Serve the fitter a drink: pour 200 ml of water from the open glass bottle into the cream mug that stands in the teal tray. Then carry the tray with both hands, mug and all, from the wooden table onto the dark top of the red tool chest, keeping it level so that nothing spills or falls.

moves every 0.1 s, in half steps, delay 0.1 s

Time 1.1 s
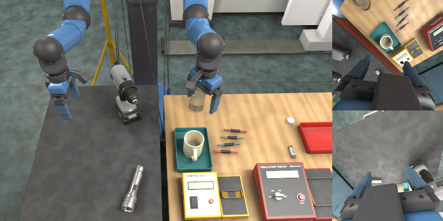C551 R418694414507599492504507600094e413662494 L527692420500600493567495426094e523662499

hold
L500500504497502499500
L500502509496508497500
L502504517494514497500
L505506527488522495500
L509508538485530492500
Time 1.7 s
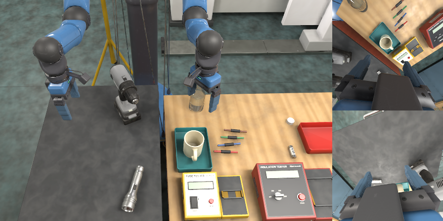C551 R418694414507599493504507600094e413662494 L528692423501599488561490421094e523665502

L510510547483538489500
L509512554479544486500
L508514561477548483500
L509516566477550478500
L509516566478550476500
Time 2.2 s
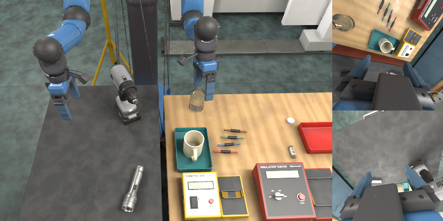C551 R418694414507599493504507600094e413662494 L530696437505594467523467408094e523681521

L509518566477550474500
L507520567478550471500
L504520566478548469500
L502522567479546466500
L502524567480544463500
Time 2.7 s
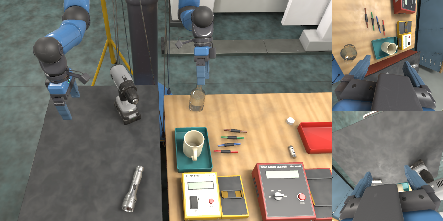C551 R418694414507599493504507600094e413662494 L532701456508583444468449420094e521693553

L502526567481542460500
L500530566482540459500
L498534567482540458500
L498538567483538457500
L495542566484536454500
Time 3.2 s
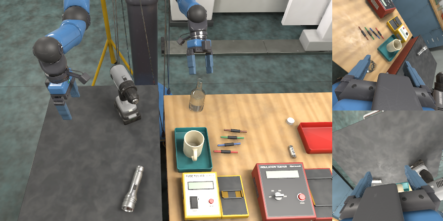C551 R418694414507599493504507600094e413662494 L532709475511567427423459451094e517691591

L495544562487534455500
L494542556488530457500
L495536549489524463500
L494532540493518470500
L496524527495514478500
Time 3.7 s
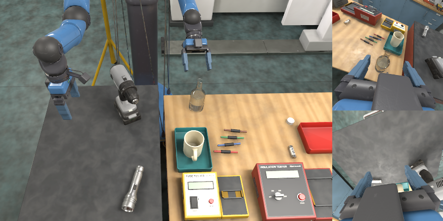C551 R418694414507599492504507600094e413662494 L531720490512553416402491480094e513680617

L498516517497510486500
L500510509
L500504504499500498500
hold
hold
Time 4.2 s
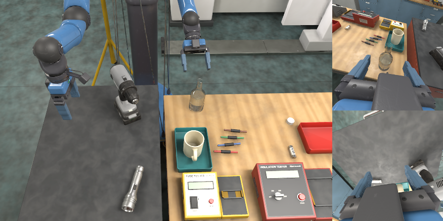C551 R418694414507599493504507600094e413662494 L530724494513550414401500486094e512677621

hold
R501504502 L499504498
R500516500e500518500 L499516498e500518500
R500532500e500536500 L500532500e498536501
R500546500e500544500 L500544500e498544501
R500552500e499544503 L500552500e499542498
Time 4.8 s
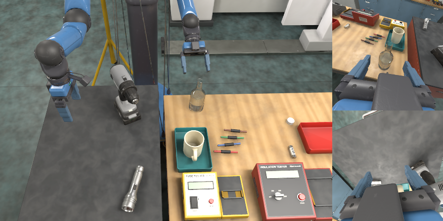C551 R418698415507599492504507600094e413666494 L530728494512550414401500486094e512681621

R500548500e499542503 L500548500e499540498
R500538500e500540500 L500538500e498538501
R500536500e500540500 L499536503e498540501
R498534501e499540498 L499534503e498540501
R498522501e501534497 L500524500e498536501
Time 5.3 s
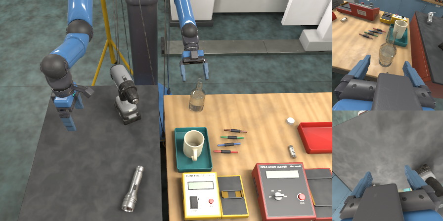C551 R418711414507599492504507600094e413678494 L530741494512550414401500486094e512692621

R500508500
hold
hold
hold
hold
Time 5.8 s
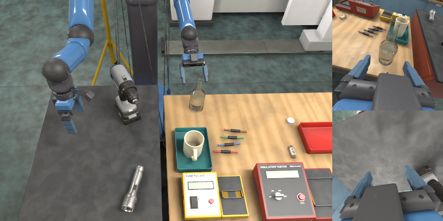C551 R418714414507599492504507600094e413682494 L530744494512550414401500485094e512697621

L502506492
L503512480
L506520465
L507528451
L510534442
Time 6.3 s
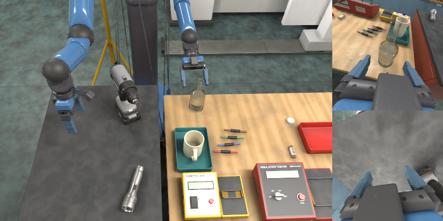C551 R418714414507599492504507600094e413682494 L531746489513550414401500486094e512700617

L510534442
L508528452
L505520463
L504512477
L501508490
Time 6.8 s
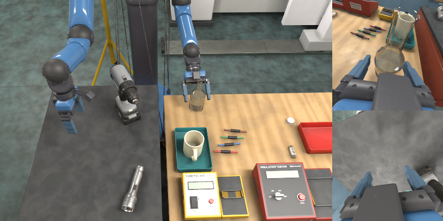C551 R418714414507599493504507600094e413682494 L533754476513550414401500485094e514707603

L500504496
hold
hold
L501498502500500500460
L501498502500500500460
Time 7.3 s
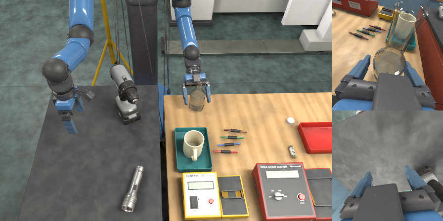C551 R418714414507599492504507600094e413682494 L533756473513550414401500485094e515708601

L500500500500500500460
hold
hold
L500500500500500500460
L500500500500500500460
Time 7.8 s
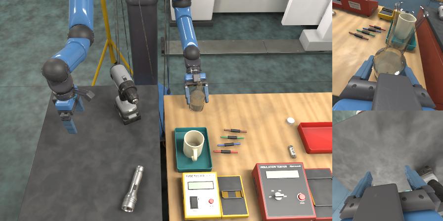C551 R418714414507599493504507600094e413682494 L533756473513550414401500486071e515708601

L500500500500500500490
L500498500500500500490
L500494500500500500490
L500486500
L503476496
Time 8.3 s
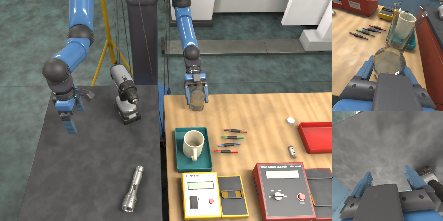C551 R418714414507599493504507600094e413682494 L533756473513550414401500486071e515708601

L505470493499500498500
L514462483500500496500
L521460472501500493500
L527462458500500488500
L535466447500498487500
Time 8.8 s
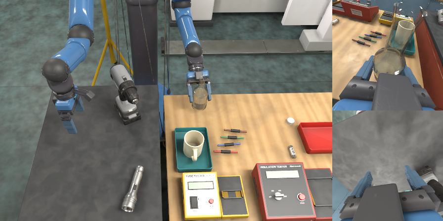C551 R418714414507599492504507600094e413682494 L536748469514550415401503486071e514709598

L542472434501498486500
L545478428503498485500
L547482422502498483500
L543486420502498483500
L537490418501498486500
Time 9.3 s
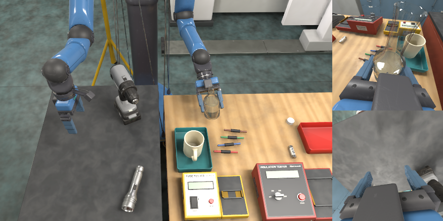C551 R418714414507599493504507600094e413682494 L548742450522549416403518485071e517713578

L533496418501498486500
L526500422502498487500
L521502429503498489500
L515504444501500490500
R499498503 L510504456501500493500
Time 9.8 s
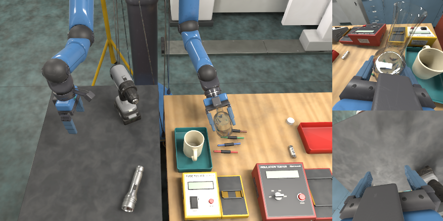C551 R418714414507599493504507600094e413682494 L557742428530548417406530483071e522713555

L506502469
L502498483501500497500
L500498496
hold
hold
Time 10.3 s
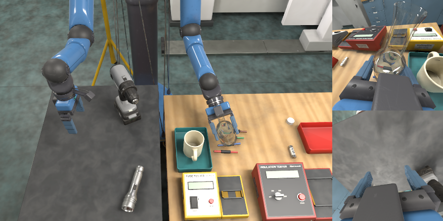C551 R418714414507599493504507600094e413682494 L559743420532547418408534484071e524711546

hold
hold
hold
L499496503
hold
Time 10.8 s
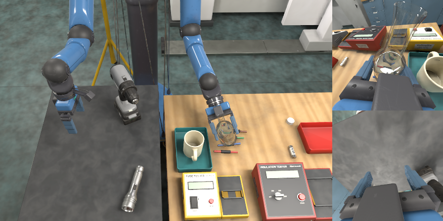C551 R418714414507599493504507600094e413682494 L559743420532547418407534484071e524711546

hold
L501496502501500493500
L501496502501500486500
L502498504504500477500
L502500504505500472500
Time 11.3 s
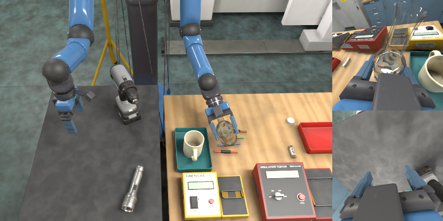C551 R418714414507599493504507600094e413682494 L559743420535546418410539484071e524711546

L501500502505500468500
L501500502506500465500
L501498502505500463500
L499496503505500463500
L498498501508500464500
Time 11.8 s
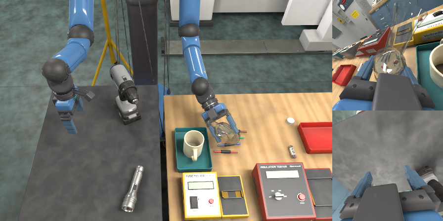C551 R418714414507599493504507600094e413682494 L560744420548537421426566487071e522711546

L501498502508500464500
L502494504506500465500
L504492503506500465500
L508490502505500463500
L508486502507500462500
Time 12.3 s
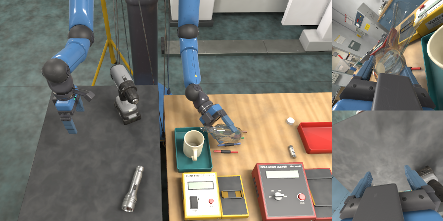C551 R418714414507599493504507600094e413682494 L560744420558525422451586491071e521710543

L506484503508500464500
L505484504505500468500
L504484503505500475500
L501484502504498482500
L501486502500498488500
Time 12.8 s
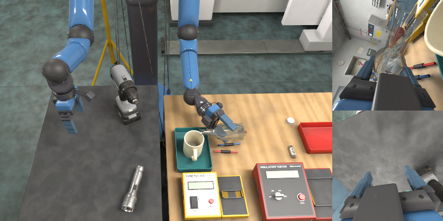C551 R418714414507599493504507600094e413682494 L562741420563509423483599498071e521710542

L501490502500500491500
L501492502501500493500
L498492501502500495500
L498492501
L501494502500500496500
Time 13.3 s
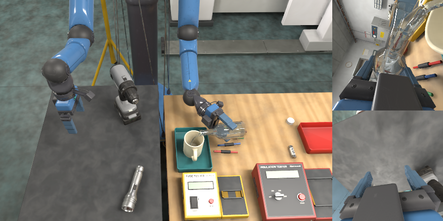C551 R418714414507599493504507600094e413682494 L562739420564504424492600499071e521710541

L501494502
L498494501501500497500
L498494501501500497500
L499494503
L499494503498500496500
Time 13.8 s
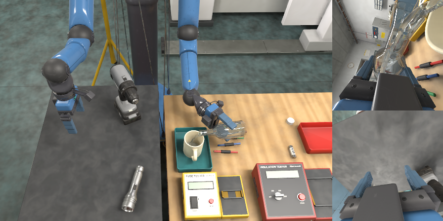C551 R418714414507599493504507600094e413682494 L562738420565503424495600500071e521710541

L499494503500500496500
L500494500
L500494500501500497500
hold
L498494501500500496500
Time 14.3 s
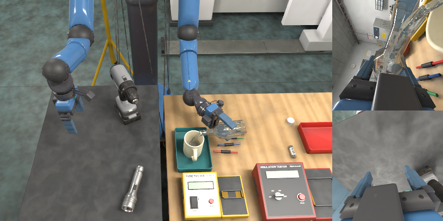C551 R418714414507599493504507600094e413682494 L562737420565501424498600500071e521710541

hold
L498494501
L499494503501500497500
L499494503500500496500
L500494500
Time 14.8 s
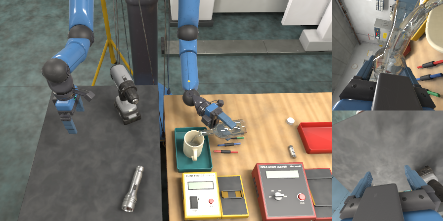C551 R418714414507599493504507600094e413682494 L562736420565500424500600500071e521710541

L500494500501500497500
L498492501501500497500
L499494503501500497500
L499494503
L498494501498500496500
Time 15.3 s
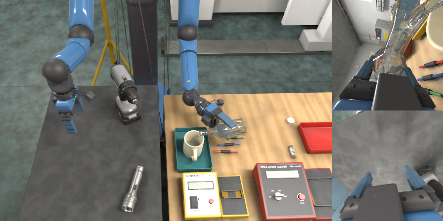C551 R418714414507599493504507600094e413682494 L562736420565499424503600501071e521710541

L498494501500500496500
L500494500
L500492500501500497500
hold
L499494503499500498500
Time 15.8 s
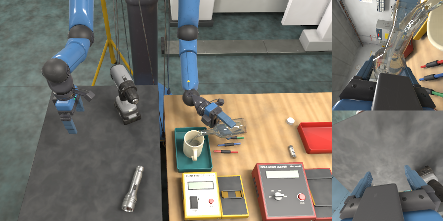C551 R418714414507599493504507600094e413682494 L562735420565497424506600501071e521710541

L499494503500500496500
L498494501
L498494501501500497500
L498494501
L498494501499500498500
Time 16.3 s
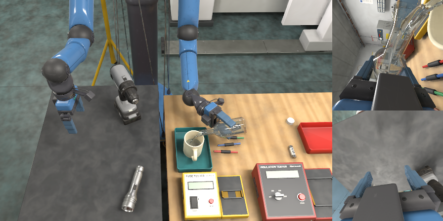C551 R418714414507599493504507600094e413682494 L562734420564496424509600502071e521710541

L498494501500500496500
L501494502
L501494502501500497500
L498494501
L498494501499500498500
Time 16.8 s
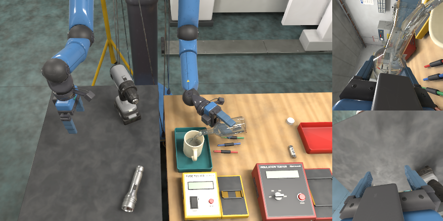C551 R418714414507599493504507600094e413682494 L562733420564495424511599502071e521710541

L498494501498500496500
hold
hold
hold
hold
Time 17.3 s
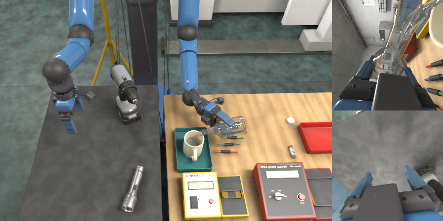C551 R418714414507599493504507600094e413682494 L561732420564493424513599502071e521710541

hold
L501496502502500499500
hold
L499496503499500498500
L498496501
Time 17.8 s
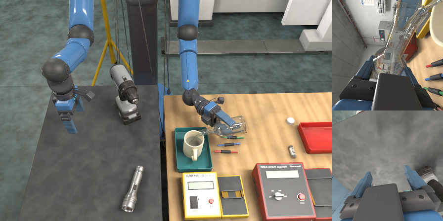C551 R418714414507599493504507600094e413682494 L561732420564494424513599503071e521710541

hold
hold
L501500502499500503500
L501506502499500507500
L504512503498500513500
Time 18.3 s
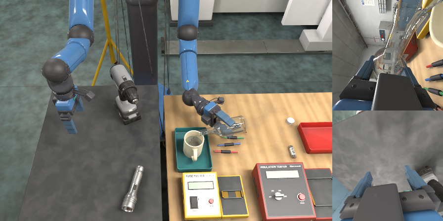C551 R418714414507599493504507600094e413682494 L561732420564493424513599502071e521710541

L504516503496500518500
L503522501496500523500
L501524502495500528500
L498522501493500533500
L496518502494500535500
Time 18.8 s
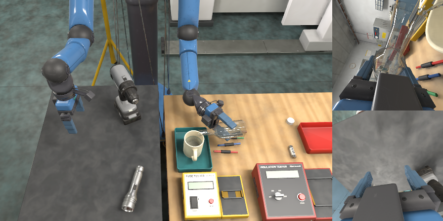C551 R418714414507599493504507600094e413682494 L562737421565502424497600500071e521710541

L496516500494500535500
L494514501494500535500
L493510499492500536500
L493506499491500534500
L494502501493500533500
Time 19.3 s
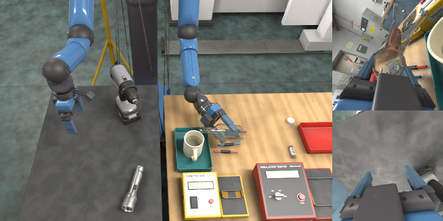C551 R418714414507599493504507600094e413682494 L561743420560521423460591493071e521710543

L497500506494500535500
L501496515491498534500
L505492527490494533500
L509488538492492532500
L512486548492490532500
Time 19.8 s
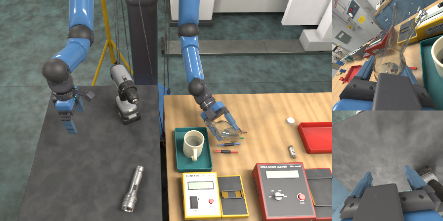C551 R418714414507599493504507600094e413682494 L561743423553534422432572485071e522712548

L515486558489486531500
L518488563488484529500
L518494563488482529500
L516498559488482527500
L515502558488480527500
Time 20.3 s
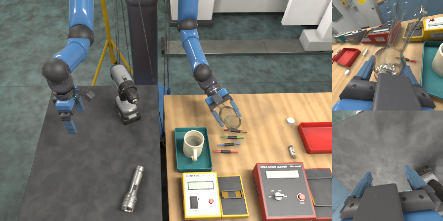C551 R418714414507599493504507600094e413682494 L565741437551542425418549472071e521714562

L515506553488480527500
L517508552488480527500
L519512551487482526500
L519516547487484523500
L517520543488484520500
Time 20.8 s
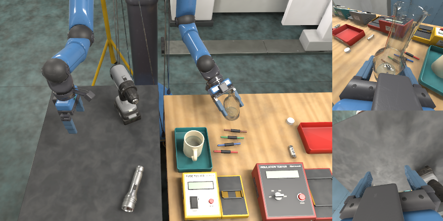C551 R418714414507599493504507600094e413682494 L569742453552548429415521452071e518714573

L515524535489486517500
L513530527492490514500
L508530519495494507500
L504528511497496504500
L501522506
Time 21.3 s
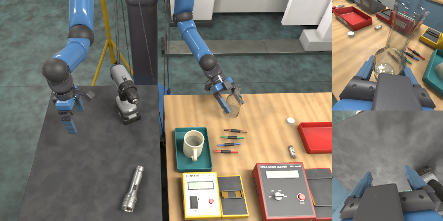C551 R418714414507599493504507600094e413682494 L574751463553550431420501440071e516713578

L499516503
L499510503
L498504501
hold
L500498500
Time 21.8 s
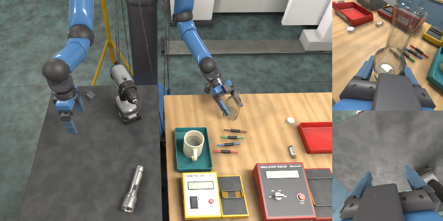C551 R418714414507599493504507600094e413682494 L574755463553550431420501439071e516713578

hold
hold
R508496498500498500460 L501500502500500500523
R519492492498494501460
R533488485496488502460
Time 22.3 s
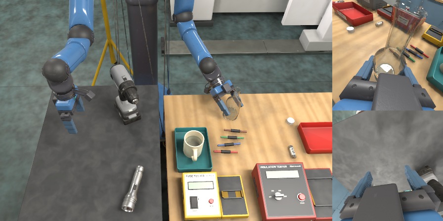C551 R418713414507599493504507600094e413682494 L574755463553550431420500439071e516713578

R546484480496484502500
R562480476494480501460
R576478472492476502462
R587478471491470505500
R591476471491468505500
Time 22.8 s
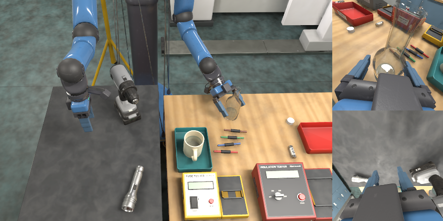C551 R433709408507599489487512598054e420676490 L574755463553550431420501439094e516713578

R591480475491468505500
R591484480491468505500 L498498501
R590488485489466506500 L496496505
R586492490489466506500 L491492509
R579498495489468506500 L486486517
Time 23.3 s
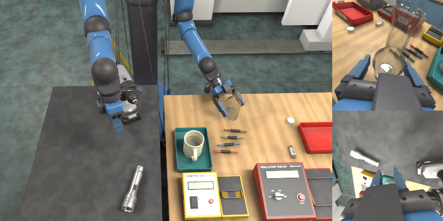C551 R458704401506598483456518588034e434666486 L574755464553550431420501439094e516713578

R578502501489468506500 L481482524
R576508506490468507500 L473478533
R572514511490468507500 L465474537501502502500
R568520516490468507500 L456476536506506503500
R562524518490468510500 L446480530509508504500
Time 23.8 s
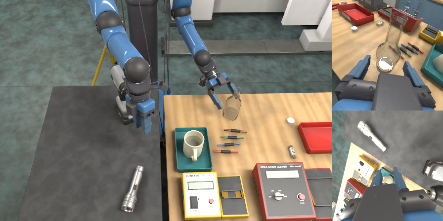C551 R480706402505597476430521568034e445663488 L567750471552551431420500440094e514712588

R559532525490468510500 L440486519513512507500
R555538529490470510500 L438490504516516509500
R550544534490470510500 L439496483521520509500
R545550537490470510500 L441500466524522510500
R540556540490470510500 L450502450525524512500
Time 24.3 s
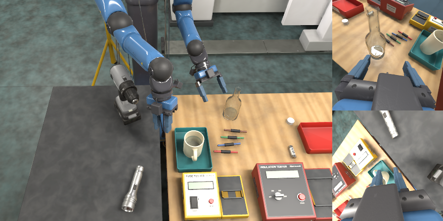C551 R496716409504595468411518541034e453669496 L551746475540563433413503451094e516711593

R536560544488470511500 L463502436523528513500
R529566550487470514500 L477502424522530511500
R523572551487472514500 L490500419521528509500
R518570550486474512500 L497500420518526508500
R512564548488478511500 L500502425517524507500
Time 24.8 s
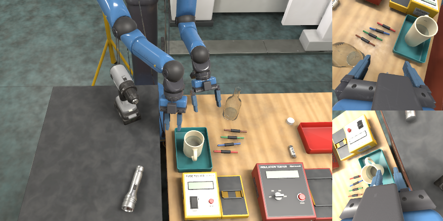C551 R506733422503591459401509513034e454683509 L542747456517580442403502475094e520714568

R509554541490482510500 L500502436514520504500
R506544531491486509500 L498502451509518504500
R503530521494490506500 L498502467505512502500
R501518515496494502500 L500502479503506501500
R499508507498498501500 L500500491
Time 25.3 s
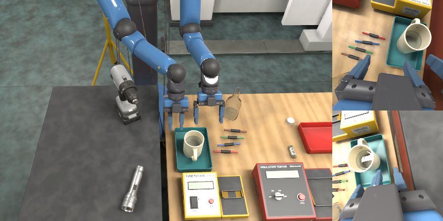C551 R508747432503587451400501496034e452692519 L542748440504586450400500493094e524711547

L501498497500502500500
hold
hold
hold
hold
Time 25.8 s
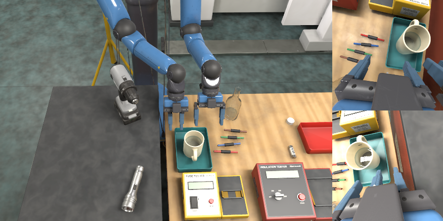C551 R508749432503587450400500495034e452693520 L542748439502587450400500495094e524711545

R500506500 L499506498500500500460
R500514500 L499514494500500500460
R501526497 L500526488500500500460
R501534497 L501534486
R499540498 L500540484500500500460
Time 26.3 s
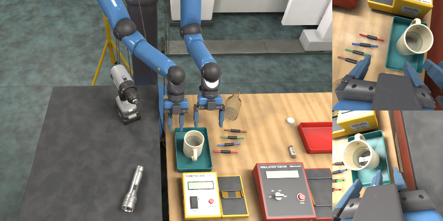C551 R508752432503587450400500495034e452692520 L542752438502587450400500495086e525711545

R501542497 L501542486500500500462
R501536497 L501536490
R500528500 L501528493
R500518500 L500520496
R498510501 L501512497
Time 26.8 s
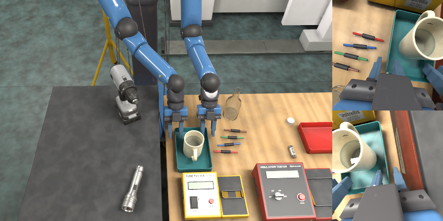C551 R508762431503587450400500495034e454689517 L542762434502587450400500495034e525710542

R498504501
hold
R500500500
hold
R500500500500500500466 L498500501500500500466
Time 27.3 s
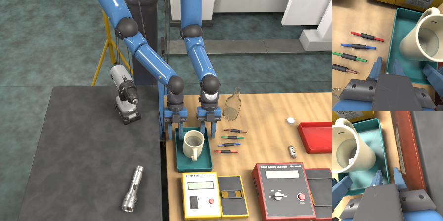C551 R508764431503587450400500495034e455689517 L542764434502587450400500495034e525710541

hold
hold
hold
hold
hold
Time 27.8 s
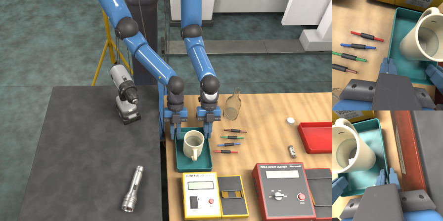C551 R508764431503587450400500495014e455689517 L542764434502587450400500495004e525710541

R501498502 L500498500
R501494502 L500494500
R501488502 L500488500
R500478500 L500478500
R500468500 L500466500
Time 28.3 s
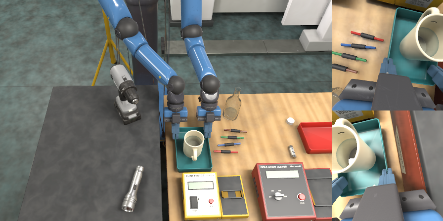C551 R508763432502587451400500495003e455689517 L542763434502587451400500495002e525710541

R498460501 L500460500
R498458501 L500458500
R500460500 L501460502
R501468502 L501466502
R501474502 L500476500
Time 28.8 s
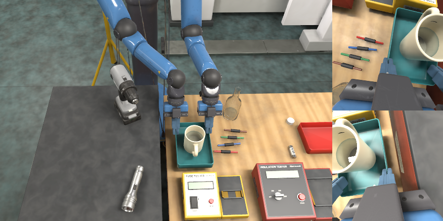C551 R508754431503587451400500495003e453691519 L542754434502587451400500495002e525709541

R498482501 L500484500
L500490500
hold
hold
R499490498 L499492498
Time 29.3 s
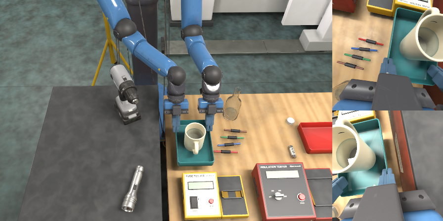C551 R508751431502587451400500495003e452692519 L542750434502587451400500495002e525709540

R499482494 L500484496
R499474489 L500474488
R499466485 L498468483
R496456480 L497456477
R495446473 L495446473
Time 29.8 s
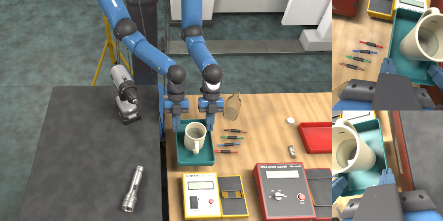C551 R508746429502587451400500495003e453690517 L542746431502587451400500495002e526708537

R492434468 L492436468497500499500
R488426466 L489428463
R485418460 L485418460
R481414460497500499500 L482414458
R476414461 L476414456497502499500
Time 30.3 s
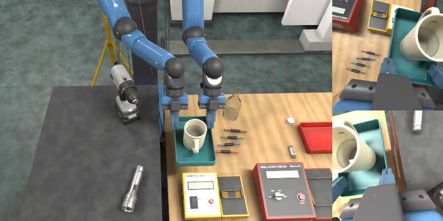C551 R506730421502587451400500495003e454685511 L540730423502587451400500495002e526703525

R470414462 L471414459
R464416463 L466416462
R457420467500500500500 L458418464
R450422470500502500500 L451422468
R444426473 L445424471
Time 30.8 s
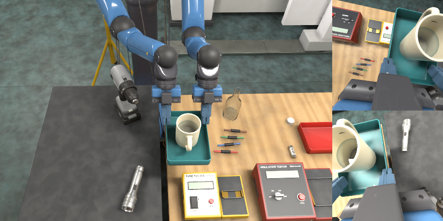C551 R496706408502587450400500496003e452677502 L530706410502587451400500496002e524692509

R437432477 L438430474
R432436480 L431436478496502500500
R426442486 L425442484
R420450491 L421448488
R416458496 L417456493
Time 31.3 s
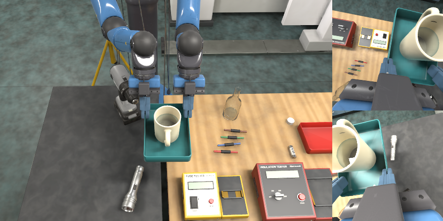C551 R481689402502587450400500497003e446673495 L515689404502587451400500497002e515681499

R411466500 L412464498
R409474504498500501500 L410472501
R406480508 L408480507
R406488512500500500500 L408488511
R407496517 L407496514
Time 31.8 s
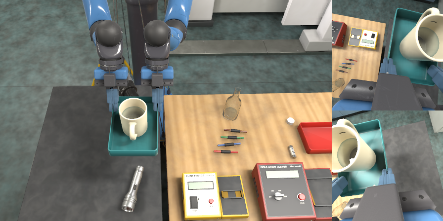C551 R454680401502586450400500497003e434677493 L488680403502587451400500497002e502675495

R409504520 L408504518
R408512523 L409512522
R410518526 L410518524
R412524527 L412524527
R416530530 L416532530
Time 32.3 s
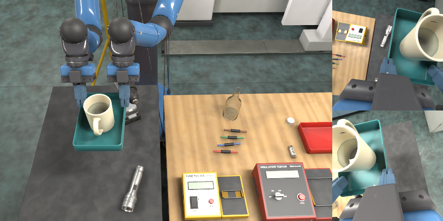C551 R428682407502586450400501497003e420684496 L462682408502587451400500497002e489673499

R420536532 L420536532
R423542535 L423542535
R426546536 L428546535
R431552537 L432552535
R436558537 L436558537
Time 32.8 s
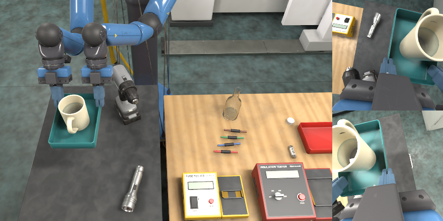C551 R405694415502586450400501497003e408694506 L439694417502587451400500497002e479676507

R443564538501498502500 L443564538498498501500
R449566539 L449568539
R455570538 L456570540
R461572537500498500500 L462572539
R469572535 L469572535496500500500
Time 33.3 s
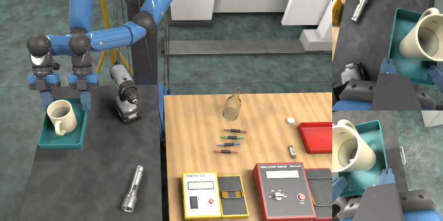C551 R391711424502587450400500496003e403704522 L425711426502587452400500496002e473680515

R474570532 L474570532
R481566528 L481566528
R486560524 L486560524497498499500
R490550519 L489550517
R494542515 L493542513
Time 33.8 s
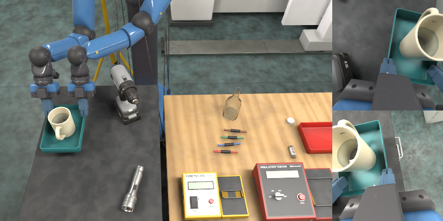C551 R383731433503586450400500495003e403709535 L417731435502587451400500495002e472684521

R499532510 L499532510
R499522507 L499522507496500500500
R500514504 L499514503494500501500
R501508502 L501508502
R501506502 L501504502
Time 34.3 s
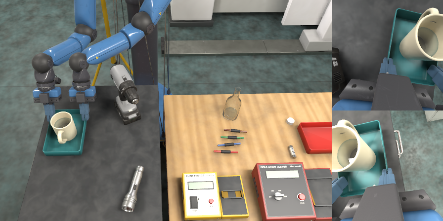C551 R382742435503586449400500495003e404710539 L416742437503587451400500495002e472685522

L501502502
hold
R501500502
hold
hold
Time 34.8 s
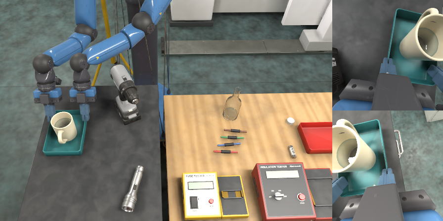C551 R382743435503586449400500495003e404711539 L416743438502586449400500495002e472686523

R500502500503500501527 L500500500503500501528
hold
hold
hold
L500500500
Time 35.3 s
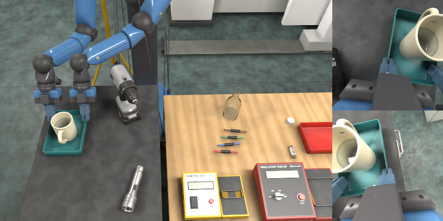C551 R382743435502586449400500495003e404710539 L416743438502586449400500495012e472686522

R500498500
hold
hold
R501494502 L501494502
R501486502 L500486500
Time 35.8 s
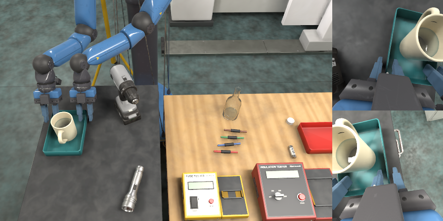C551 R382743435502587450400500495030e404710539 L416743437502587450400500495030e472685522

R499472503 L501472502
R498456505 L500454504
R500442516 L500444516
R498434530 L499436532
R498438542 L499438544
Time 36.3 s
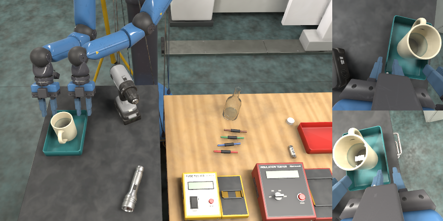C551 R382735436502587450400500495030e404710538 L416735438502587450400499495030e473687524

R497448549 L497446549
R500460546 L497462545
R499474532 L498474533
R498488517 L499488519
L500496504
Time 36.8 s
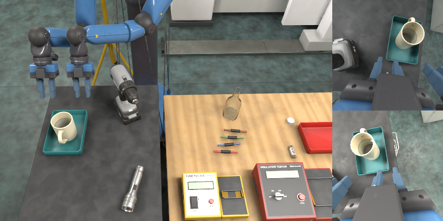C551 R381721448502586450400500495030e404711542 L415721450502586450400499495030e473691529

R500500500 L500500500
hold
hold
hold
hold
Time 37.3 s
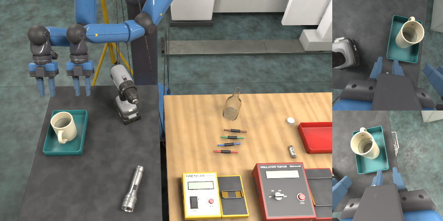C551 R381720449502587450400500495030e404711542 L415720451502587450400500495030e473691530

hold
hold
hold
hold
hold
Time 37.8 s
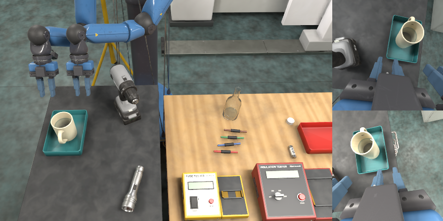C551 R381720449502587450400500495030e404711542 L415720451502587450400500495030e473691530

hold
hold
hold
hold
hold
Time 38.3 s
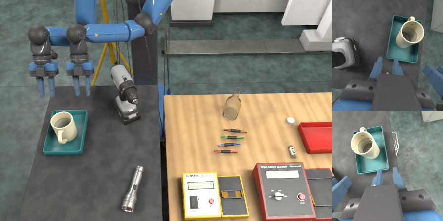C551 R381720449502587450400500495030e404711542 L415720451502587450400500495030e473691530

done
